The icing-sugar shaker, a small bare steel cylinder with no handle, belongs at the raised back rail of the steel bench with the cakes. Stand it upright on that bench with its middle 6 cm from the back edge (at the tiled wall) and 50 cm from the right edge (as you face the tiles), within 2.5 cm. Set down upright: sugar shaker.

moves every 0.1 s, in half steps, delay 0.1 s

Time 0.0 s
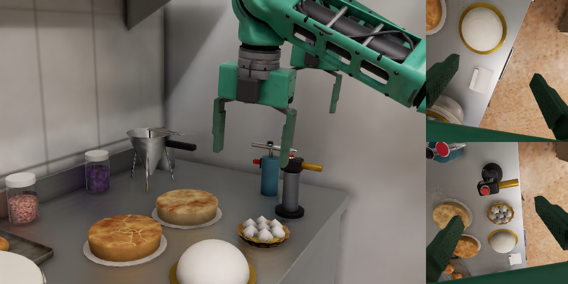C515 R559544510491599493589505455104e633518460 L516549421496599511590508458104e593516364

hold
B503499500
B512498500
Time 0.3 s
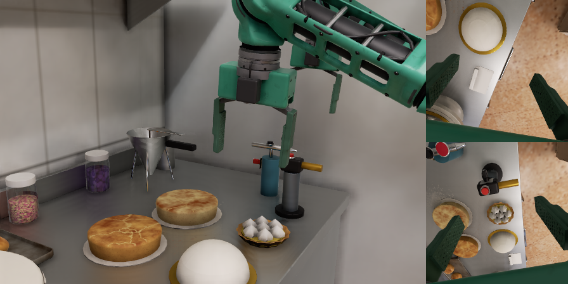C515 R559544510491599493589505455104e633518460 L516549421496599511590508458104e593516364

B524495500
B535493500
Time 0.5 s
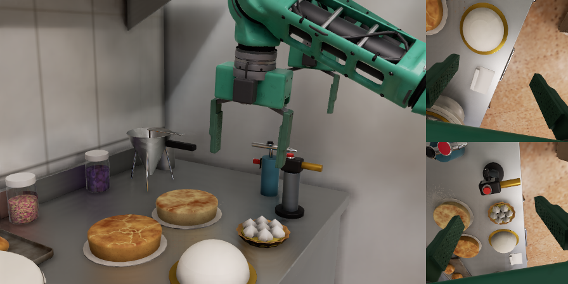C515 R556544510491599493589505455104e631518460 L514549422496599511590508458104e591516365

B545491500
B553490500
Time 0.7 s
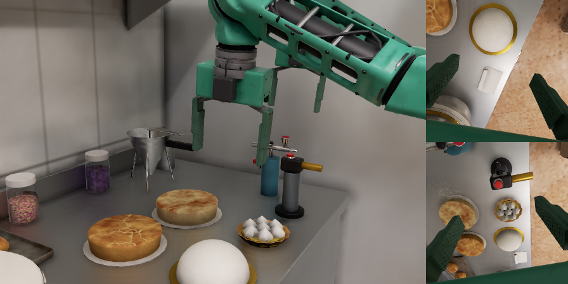C515 R550544512491599493589505455104e624519462 L507549423496599511590509458104e584516366

B559488500
B563487500
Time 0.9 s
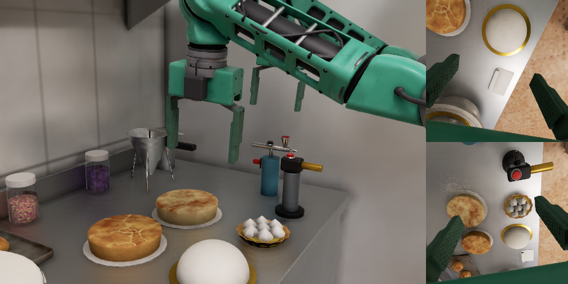C515 R536544515491599493589505455104e613518464 L493549427496599511590508458104e573516369

B564487500
B564487500
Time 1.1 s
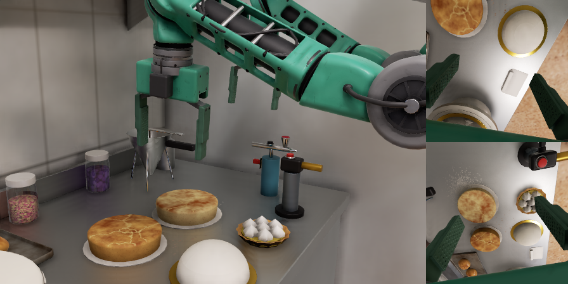C515 R522544519491599493589505455104e599518468 L479549430496599511590508458104e560516372

B561488500
B554490500
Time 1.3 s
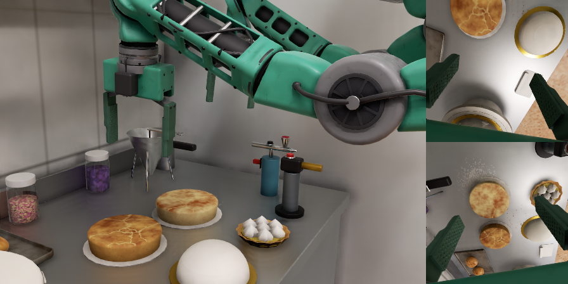C515 R508544522491599493589505455104e585518471 L465549434496599511590509458104e546516376

B547491500
B537492500
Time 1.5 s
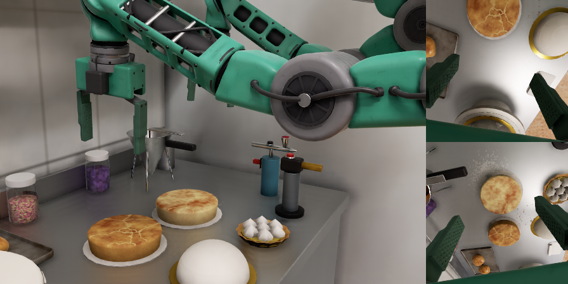C515 R496544525491599493589505455104e573518474 L454549436496599511590509458104e534516379

B527494500
B516497500
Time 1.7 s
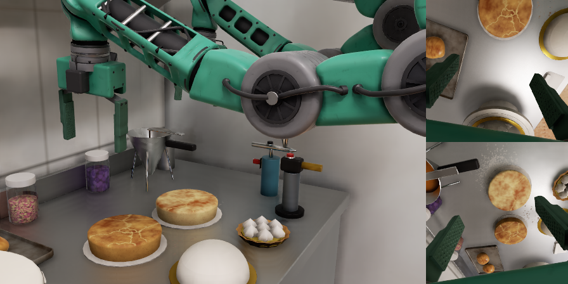C515 R489544527491599493589505455104e564518476 L446549439496599511590509458104e525516381

hold
hold
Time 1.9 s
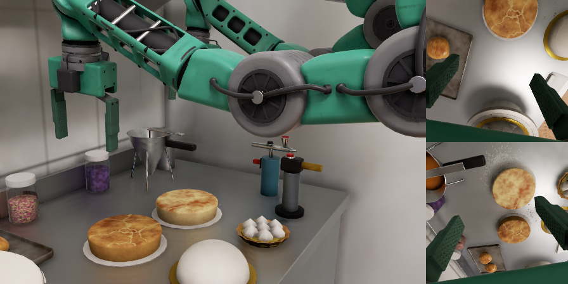C515 R486544528491599493589505455104e560518477 L443549439496599511590508458104e521516382

hold
hold
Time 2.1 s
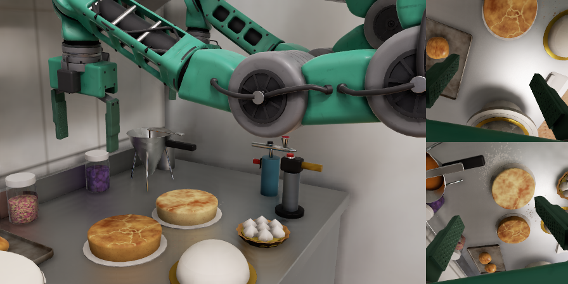C515 R487544527491599493589505455104e560518477 L444549439496599511590508458104e521516382

hold
hold
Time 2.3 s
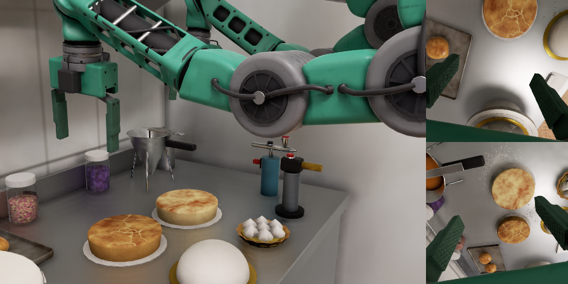C515 R487544527491599493589505455104e561518477 L444549439496599511590508458104e521516382

R500502510500516500500
R500504520498536498500
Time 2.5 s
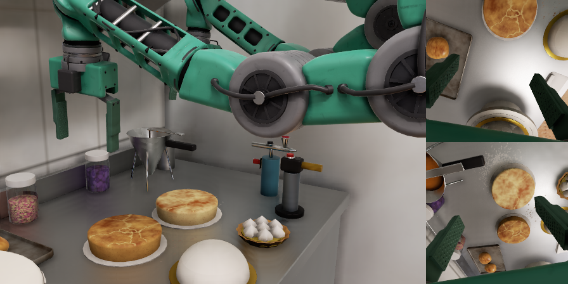C515 R487544528491599493589505454104e561518477 L444549439496599511590508458104e521516382

R498508535498562498500
R498510547498582498500e482516515
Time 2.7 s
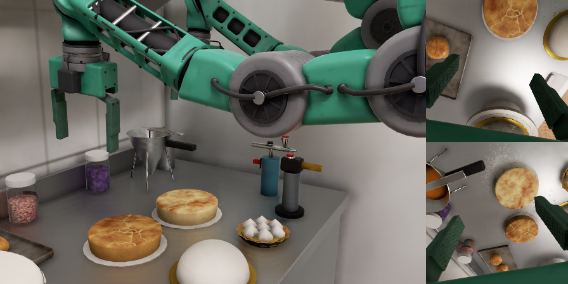C515 R487545530491599494580504440104e560520478 L444549439496599511590508458104e521516382

R499512553496594499500e485512517
R500514557496600499500e483508519
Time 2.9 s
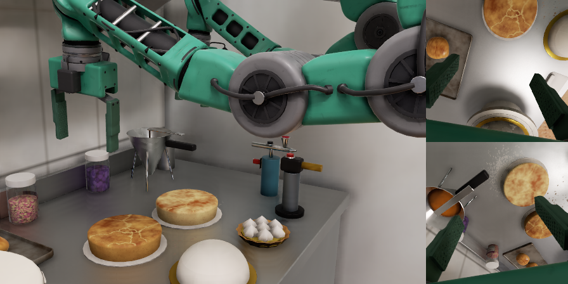C515 R487546536490599496557503418104e558522480 L444549439496599511590509458104e521516382

R498514557494602501500
R499512559494602503500e485506519
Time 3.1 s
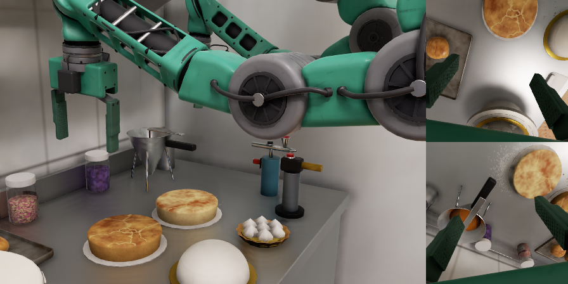C515 R487547542489599498523501403104e556522482 L444549439496599511590509458104e521517382

R498512557494602503500e486508521 Le502492500
R498514557494602503500
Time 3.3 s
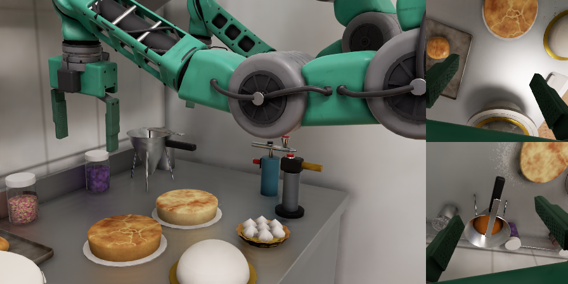C515 R486548548488599500487498401104e554524484 L444549439496599512590509458104e521517382

R498514557493602505500
R498510557493600507500
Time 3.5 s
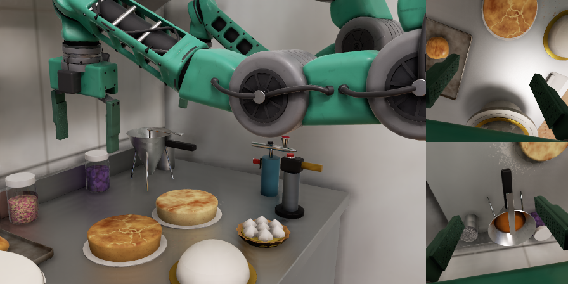C515 R486550554487599502452496413104e552525487 L444549439496599511590508458104e521516382

R499512559493602507500
R498514557493604507500
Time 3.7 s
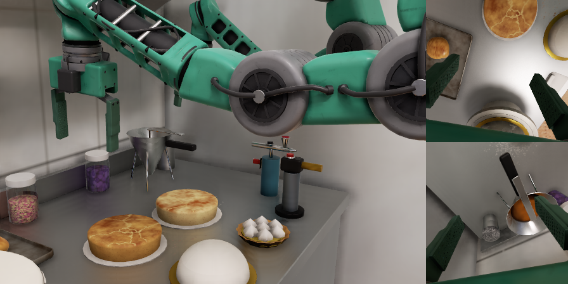C515 R486551560486599504424492436104e550528490 L444549439496599511590509458104e521516382

R496514558492604510500
R494518556492600512500
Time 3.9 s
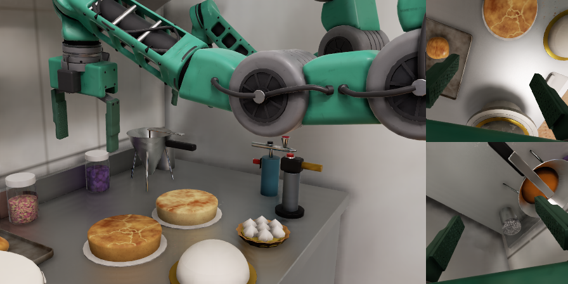C515 R486553566485599507406488469104e548531494 L444549439496599511590509458104e521516382

R494520556490600512500
R492520554490602512500
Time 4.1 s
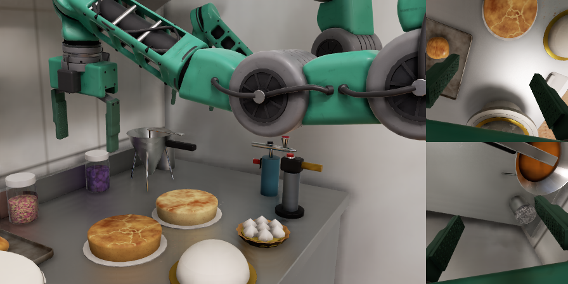C515 R485555572484598509401484504104e547533497 L444549439496599511590509458104e521516382

R490522555490602514500
R489526553491600516500e493504519
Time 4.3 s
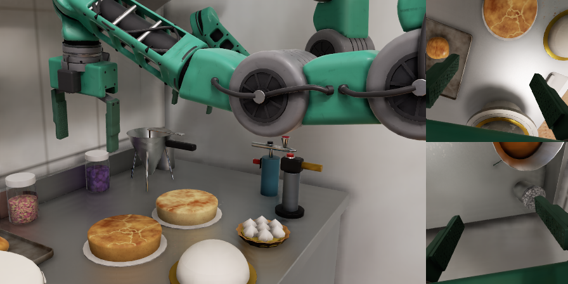C515 R484557577484598511411480540104e545534500 L444549439496599511590509458104e521516382

R487530549489600518500
R484530546489600518500
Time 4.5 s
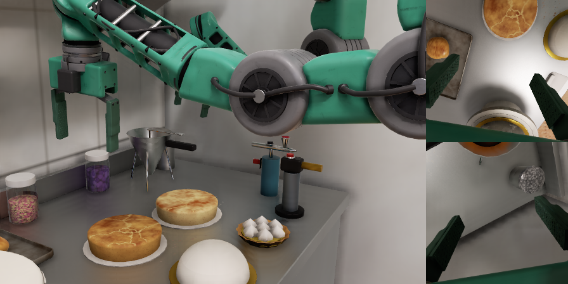C515 R483560583483597514432478570104e544535502 L444549439496599511590509458104e521516382

R479534542487602519500
R477536539487600521500
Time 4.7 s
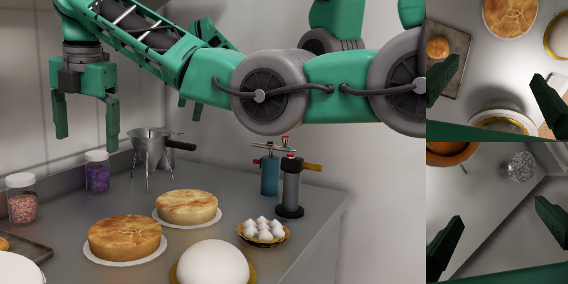C515 R481563588482597516464478591104e543536504 L444549439496599511590509458104e521516382

R475540533487598521500
R472542527488596523500
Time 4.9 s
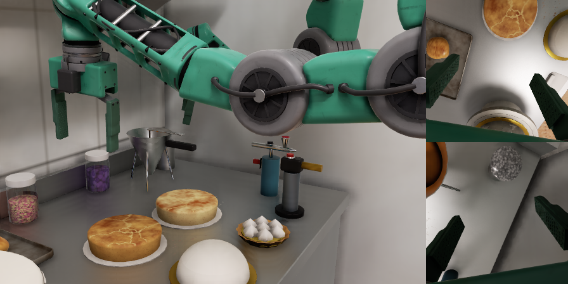C515 R479567592481596518500481598104e542536506 L444549439496599511590509458104e521516382

R469542522486594523500
R470540516488588523500
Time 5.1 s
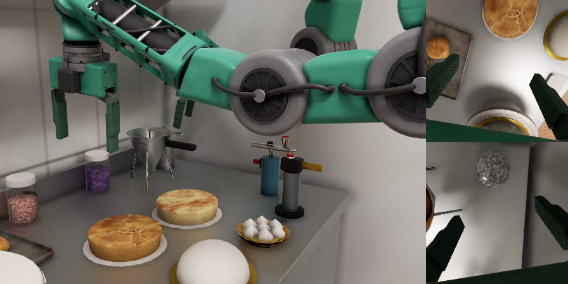C515 R476572595480596520535488593104e541537507 L444549439496599511590509458104e521516382

R477532510491570518500
R485524505492548514500
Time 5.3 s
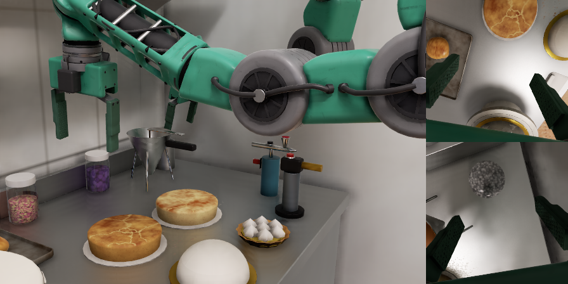C515 R473576596479595522562495578104e540537508 L444549439496599511590509458104e521516382

R492512501495524507500
hold
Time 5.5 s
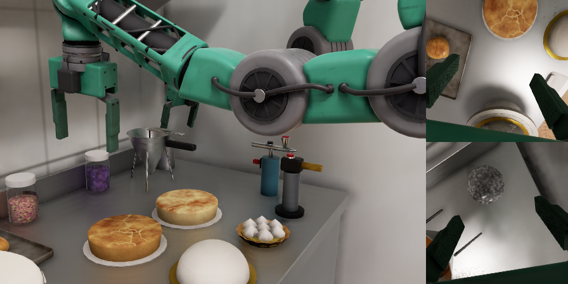C515 R472578597479595523573500569104e539537508 L444549439496599511590508458104e521516382

hold
hold
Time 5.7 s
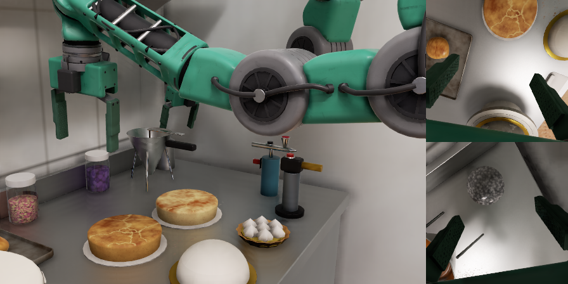C515 R471578597479595523574500568104e539537508 L444549439496599511590508458104e521516382

hold
R491510506502500502500
R482526511505500503500
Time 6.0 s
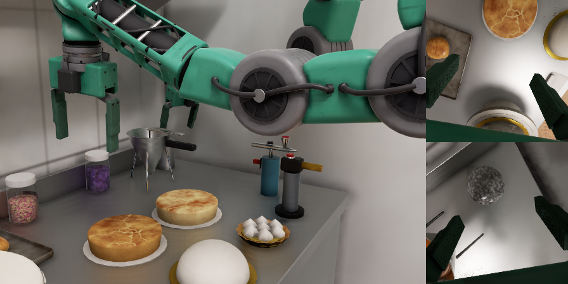C515 R471578597479595523574500568104e539537508 L444549439496599511590508458104e521516382

R471548518505500503500
R465564523505500503500
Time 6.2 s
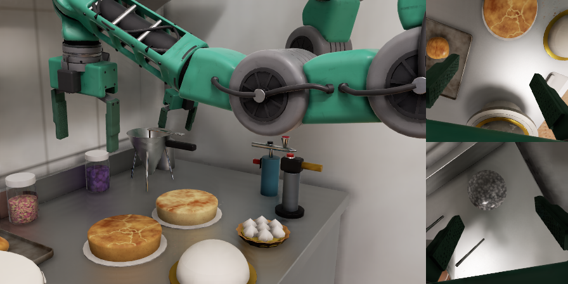C515 R469581598478594525574500568104e539537508 L444549439496599511590508458104e521516382

R462574527505500505500
R466580526
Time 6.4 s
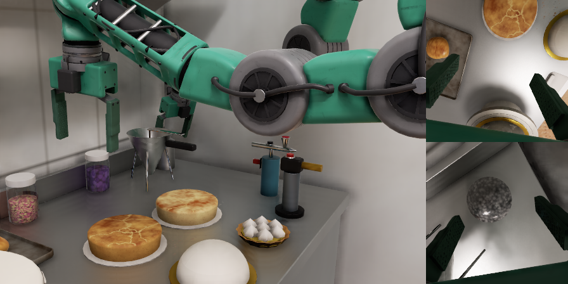C515 R465589601477594526574500568104e537537509 L444549439496599511590509458104e521516382

R473574521
R481560518502500502485
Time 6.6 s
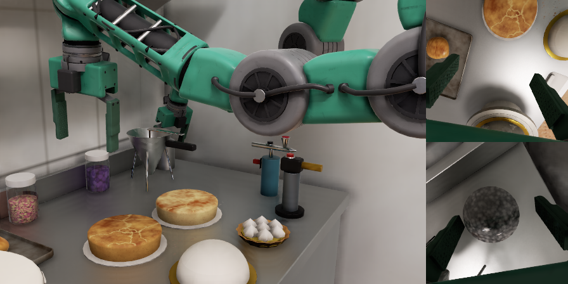C515 R462597604476593527574500568104e535536511 L444549439496599511590509458104e521516382

R488544512
R493530507
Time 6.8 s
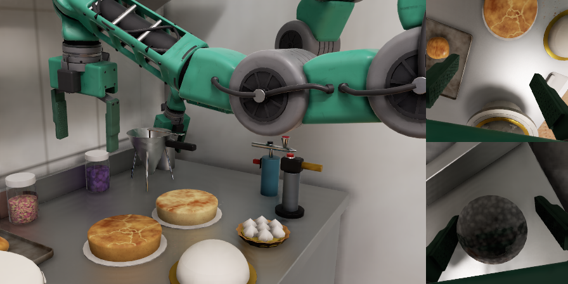C515 R460603606476593527574500567104e533534513 L444549439496599511590509458104e521516382

R496514503
hold
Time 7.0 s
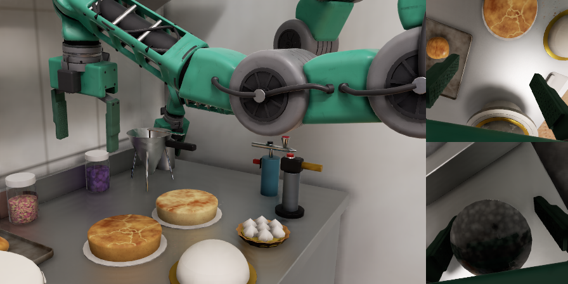C515 R459606606475593527574500568098e533534514 L444549439496599511590508458104e521516382

hold
hold
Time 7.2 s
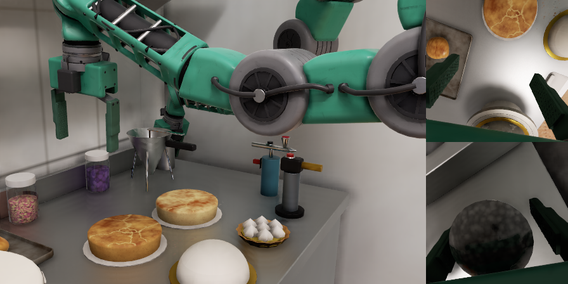C515 R459606606475593528574500568089e532534515 L444549439496599511590508458104e521516382

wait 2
R500500500500500500460
R500500500500500500460
R500500500500500500460
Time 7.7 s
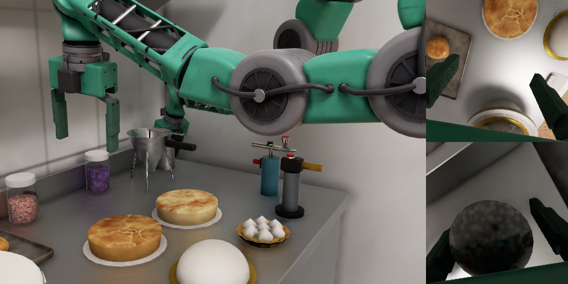C515 R459606606475593528574500568089e532534515 L444549439496599511590508458104e521516382

hold
R500500500500500500460
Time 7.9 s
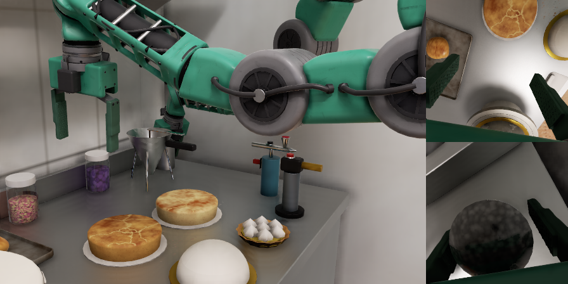C515 R459606606475593528574500568080e532534515 L444549439496599511590508458104e521516382

R500500500500500500460
R500500502500500500460
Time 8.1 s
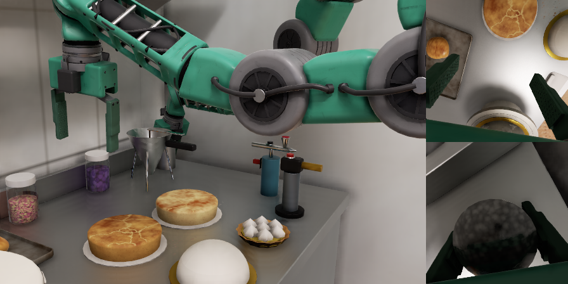C515 R459606606475593528574500568067e532534514 L444549439496599511590508458104e521516382

R500500502500500500490
R500500500500500500490
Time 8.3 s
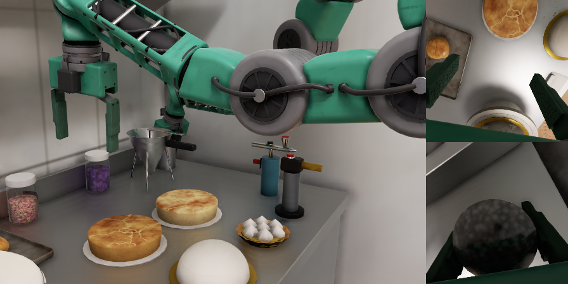C515 R459606606475593528574500568067e532534515 L444549439496599511590508458104e521516382

R500500500500500500490
R502490500
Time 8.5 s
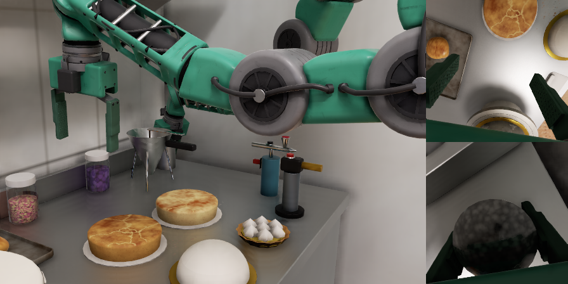C515 R459606606475593528574499568066e532534515 L444549439496599511590508458104e521516382

R504472499
R510444498500498500500
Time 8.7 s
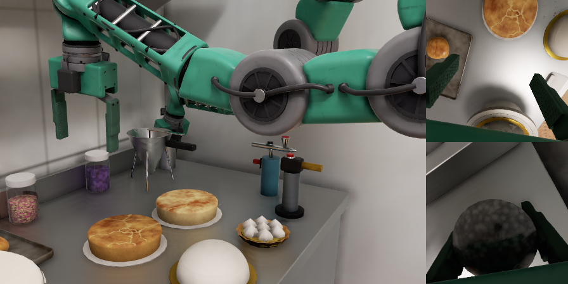C515 R460605606475593528574499568066e533534514 L444549439496599511590508458104e521516382

R514418497500496500500
R517400493500494502500
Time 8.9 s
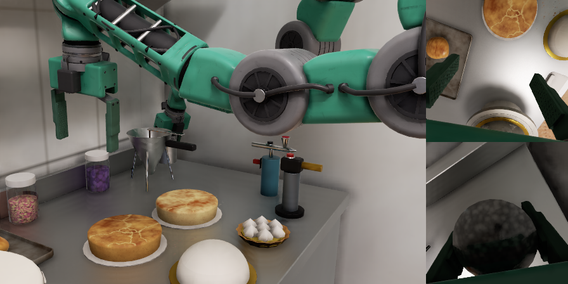C515 R460600606475593528573499568066e534534513 L444549439496599511590508458104e521516382

R519390491500494502500
R517388483502494502500
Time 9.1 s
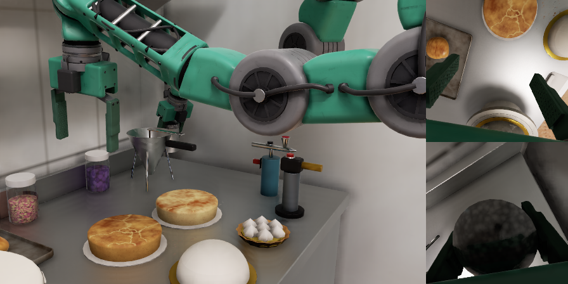C515 R463587605474592527572500570066e535535512 L444549439496599511590508458104e521516382

R512390475502492502500
R503396459502490502500
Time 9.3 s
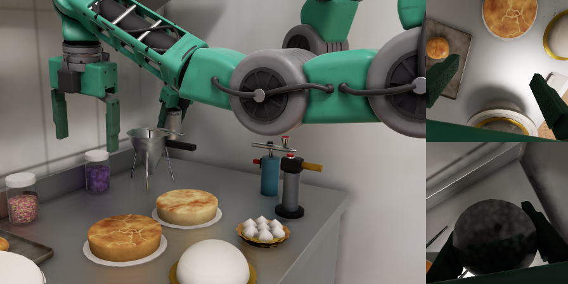C515 R465576603472592528570499571066e537536511 L444549439496599511590508458104e521516382

R494402444500490502500
R484418426500492502500
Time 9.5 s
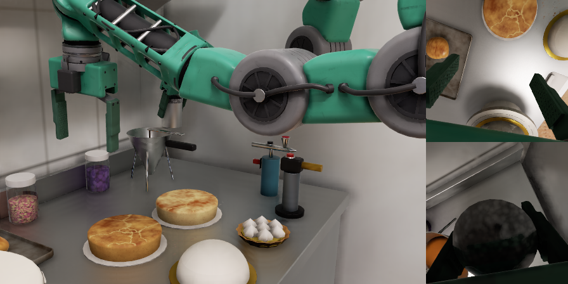C515 R465568600471592528568499573066e538536509 L444549439496599511590508458104e521516382

R476438411502490502500
R466456403502490502500
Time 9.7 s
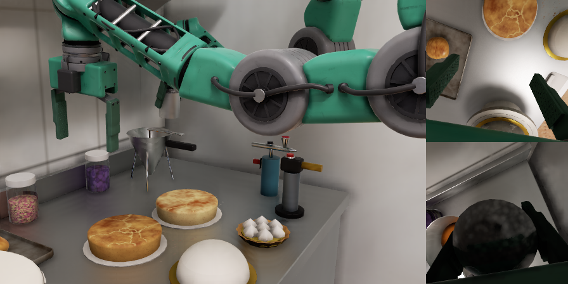C515 R463557590469591528565499576066e538536506 L444549439496599511590508458104e521516382

R459470398500490502500
R450482395500490502500
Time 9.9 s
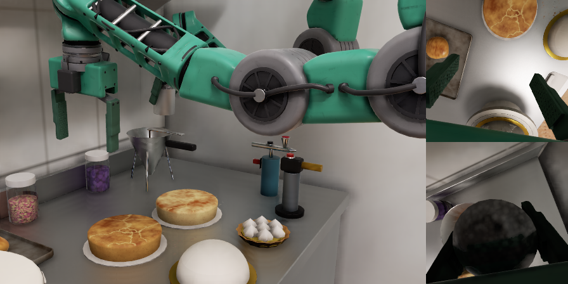C515 R460553580467590527563499578066e539537502 L444549439496599511590508458104e521516382

R445492398500488502500
R439500401498488500500
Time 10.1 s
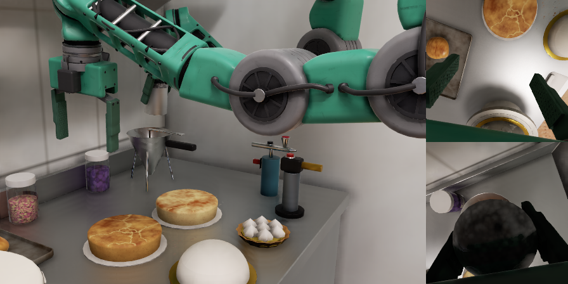C515 R454552569466590527560499580066e539539498 L444549439496599511590508458104e521516382

R434504406498490500500
R429508409498490500500
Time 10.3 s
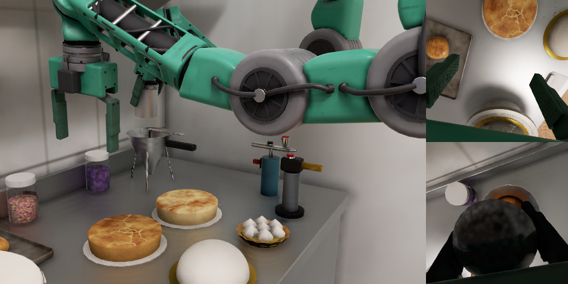C515 R448552559465590525556499583066e538539495 L444549439496599511590508458104e521516382

R427514412498488498500
R426520416498488498500
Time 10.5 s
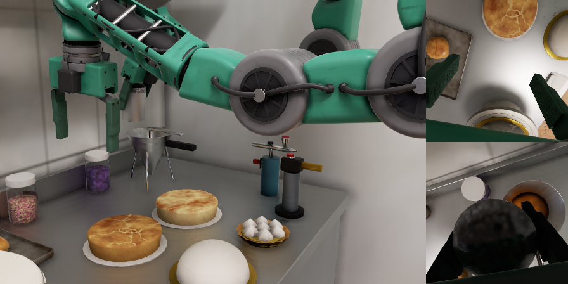C515 R440553549464590523553500585066e536539492 L444549439496599511590508458104e521516382

R422526419498490498500
R423532425498490498500
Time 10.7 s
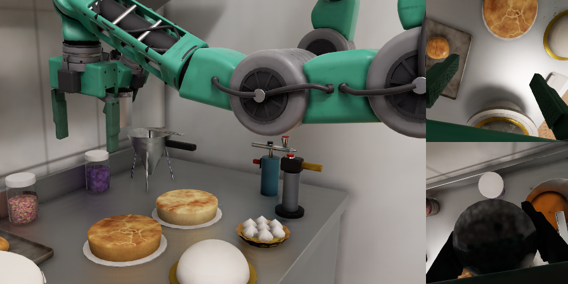C515 R432556541464591521550500587066e533539491 L444549439496599511590508458104e521516382

R422540429497490496500
R424552439497490496500
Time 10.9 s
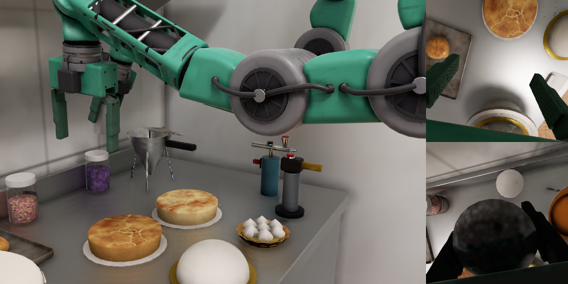C515 R424560533465592519547500588066e529538490 L444549439496599511590508458104e521516382

R430566448498492498500
R438580459500492498500
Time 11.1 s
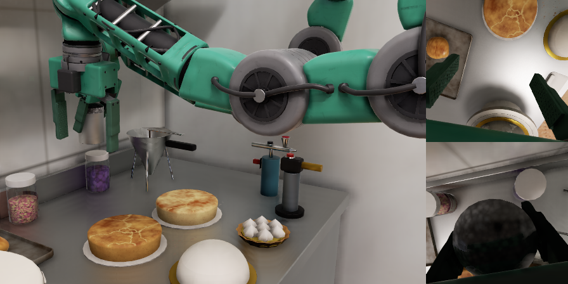C515 R416566527466592517544500590066e525536489 L444549439496599511590509458104e521516382

R444592472500492498500
R452596484498492498500
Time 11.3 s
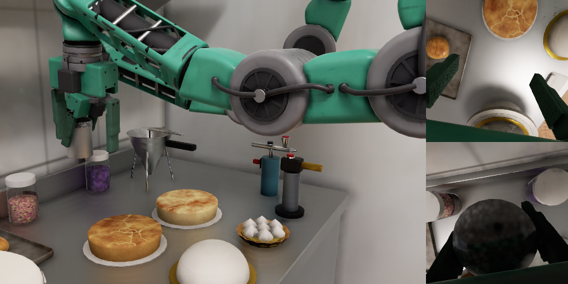C515 R410575522466593516542499591066e521535488 L444549439496599511590508458104e521516382

R463596497498494500500
R474584503500496500500
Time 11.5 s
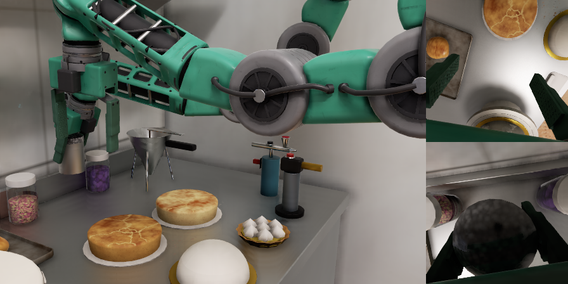C515 R405585521467593514539500592066e518534488 L444549439496599511590509458104e521516382

R485564505
R489538506500498502500
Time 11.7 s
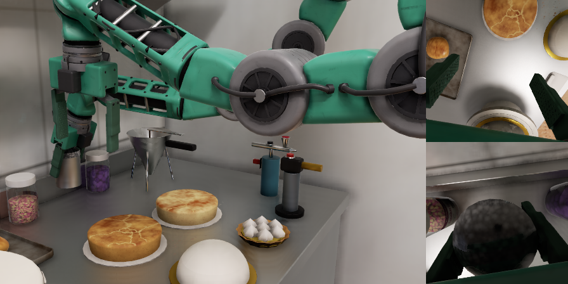C515 R403592521467593514538500592066e516533488 L444549439496599511590509458104e521516382

hold
hold
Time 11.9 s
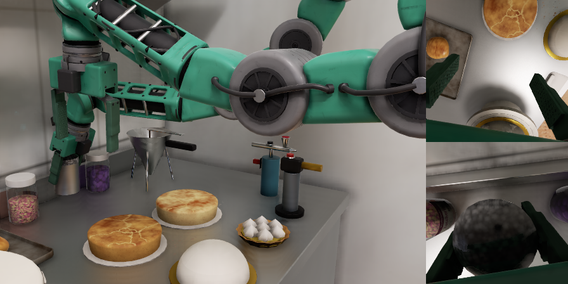C515 R402597521466593514537500593066e514533489 L444549439496599511590508458104e521516382

R500498502
hold
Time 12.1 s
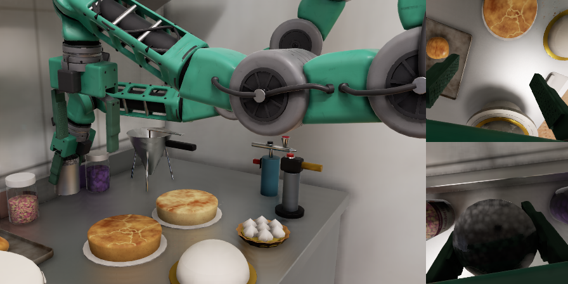C515 R402597522466593514537500593066e514533489 L444549439496599511590508458104e521516382

R500502502
R498508502
R496516503
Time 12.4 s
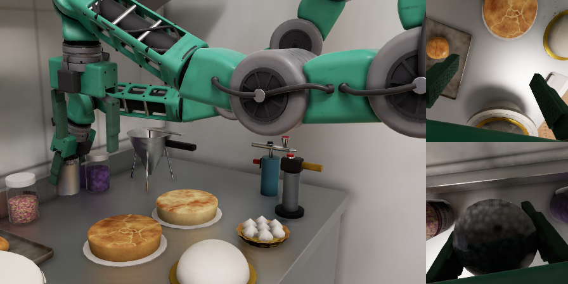C515 R402597522466593514537500593066e515533489 L444549439496599511590508458104e521516382

R492526503
R493528505
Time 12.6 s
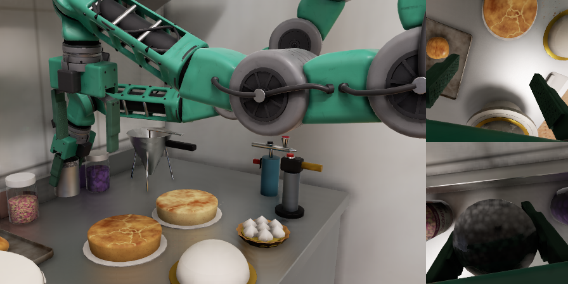C515 R402599522466593514537500593066e514532489 L444549439496599511590508458104e521516382

R495526505
R496520503
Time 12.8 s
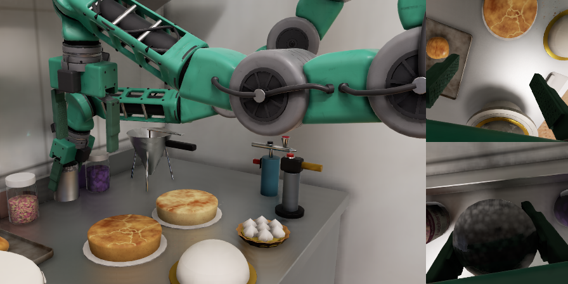C515 R401602523466593514537500593066e513532490 L444549439496599511590508458104e521516382

R496516501
R496508501
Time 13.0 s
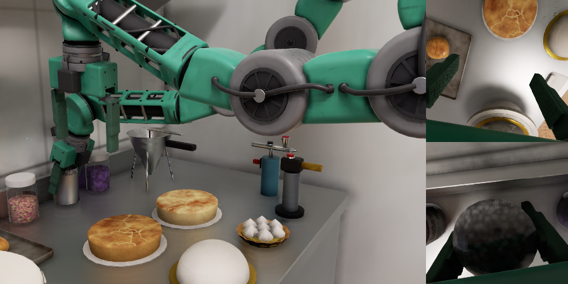C515 R401605523466593514537500593066e512531490 L444549439496599511590508458104e521516382

hold
hold
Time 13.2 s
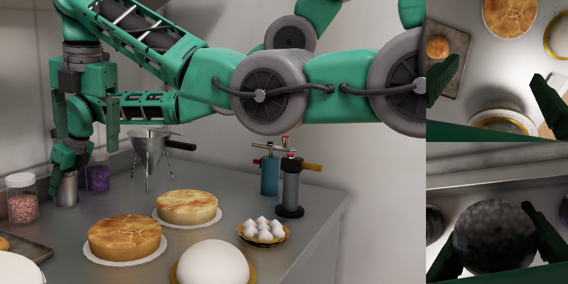C515 R400606523466593514537500593066e511531490 L444549439496599511590508458104e521516382

hold
R502502500500500498523
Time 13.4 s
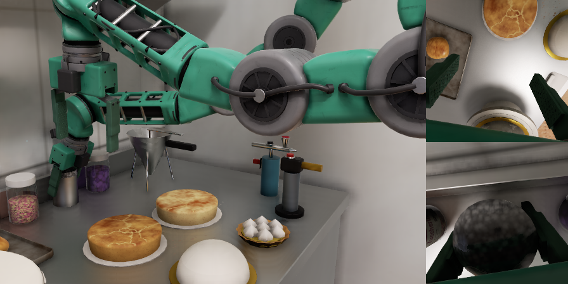C515 R400606523466593514537500593066e511531490 L444549439496599511590508458104e521516382

hold
hold
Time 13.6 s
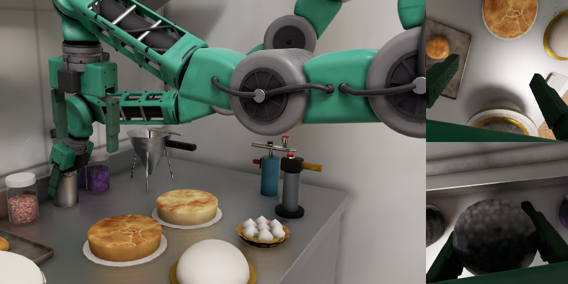C515 R400606523466593514537500593066e511531490 L444549439496599511590508458104e521516382

hold
hold
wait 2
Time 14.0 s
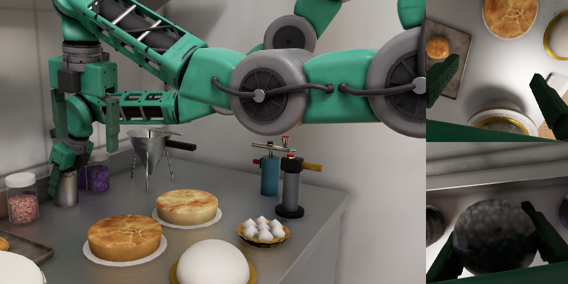C515 R400606523466593514537500593066e511530490 L444549439496599511590508458104e521516382

hold
hold
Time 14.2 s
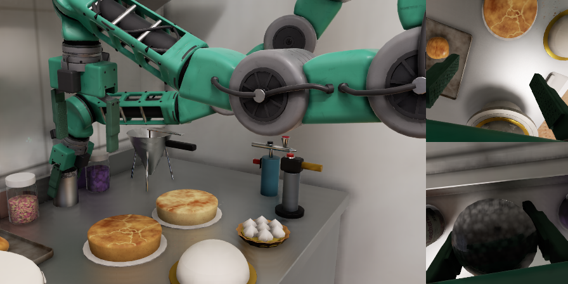C515 R400606523467593514537500593073e511531490 L444549439496599511590508458104e521516382

hold
hold
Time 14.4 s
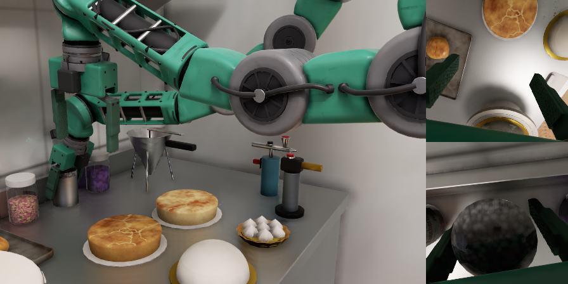C515 R400606523467593514537500593090e511530490 L444549439496599511590508458104e521516382

hold
R502492500
R508478497
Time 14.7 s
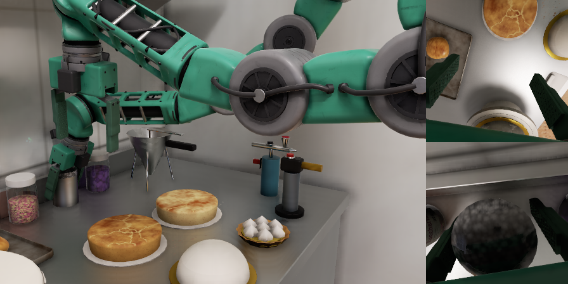C515 R400606523467593514537500593090e511530490 L444549439496599511590508458104e521516382

R517458493
R526436489
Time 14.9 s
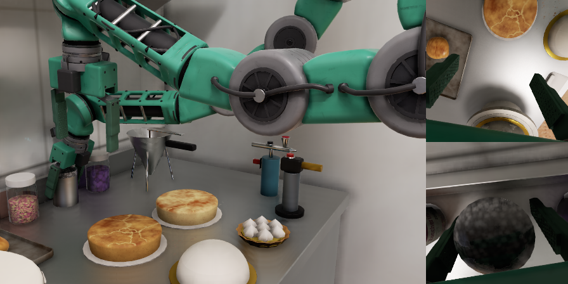C515 R401604523467593514537500593090e512531490 L444549439496599511590508458104e521516382

R536420485498500498514
R543412480497500496500
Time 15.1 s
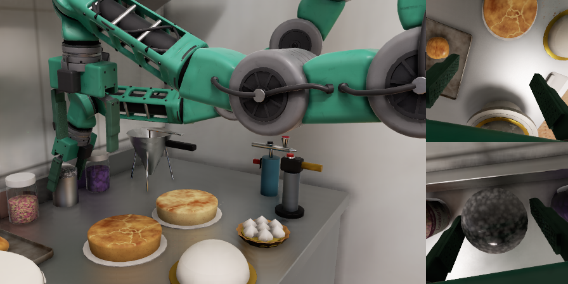C515 R403600522467593514537500593090e516534489 L444549439496599511590508458104e521516382

R547416477497500494500
R549422477497500492500
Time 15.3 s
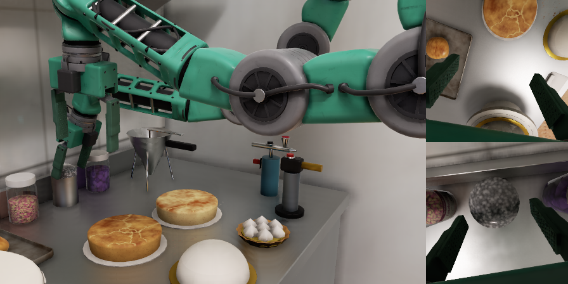C515 R408589520467594513537500593090e520536487 L444549439496599511590508458104e521516382

R543438480497500492500
R534452484499500492500
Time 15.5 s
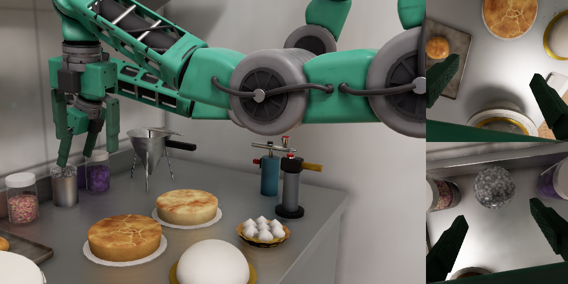C515 R413581517469594512537500593090e523537486 L444549439496599511590508458104e521516382

R522472488
hold
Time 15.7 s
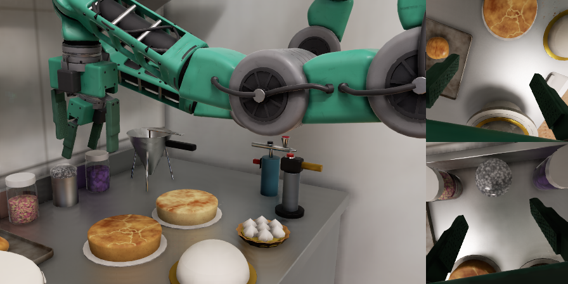C515 R417575516471595511537500593090e524537486 L444549439496599511590508458104e521516382

hold
hold
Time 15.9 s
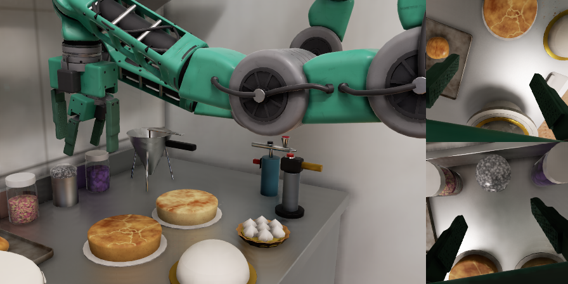C515 R418574515472595511537500593096e524537485 L444549439496599511590508458104e521516382

hold
hold
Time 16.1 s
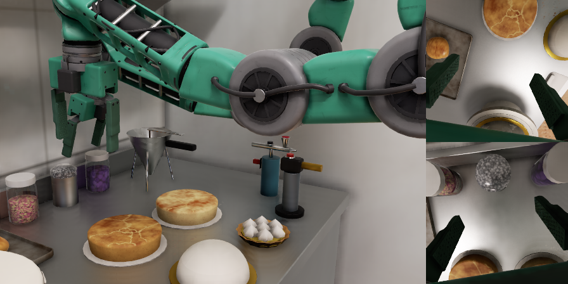C515 R418574515472595511537500593104e524537486 L444549439496599511590508458104e521516382

hold
hold
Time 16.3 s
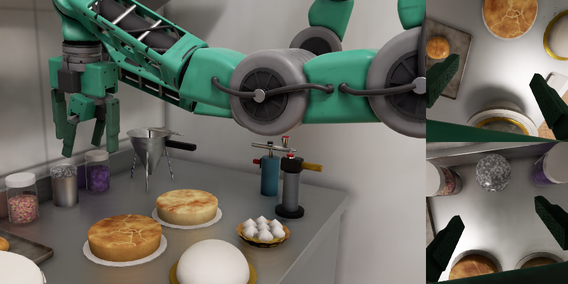C515 R418574515472595511537500593104e524537486 L444549439496599511590508458104e521516382

hold
hold
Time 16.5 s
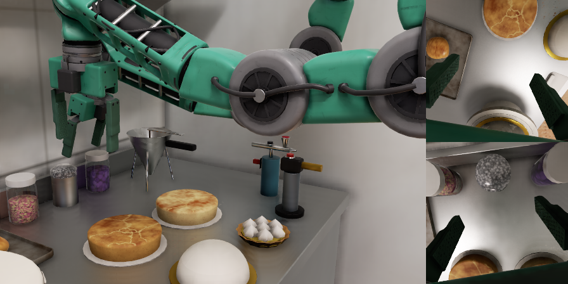C515 R418574515472595511537500593104e524537486 L444549439496599511590508458104e521516382

hold
hold
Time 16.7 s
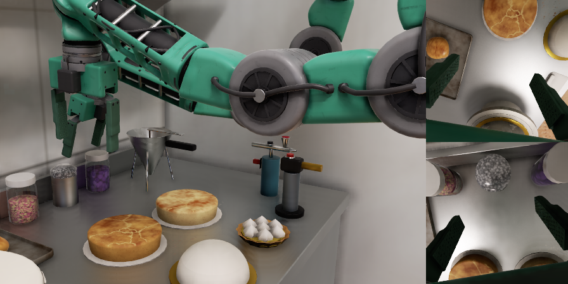C515 R418574515472595511537500593104e524537486 L444549439496599511590508458104e521516382

done
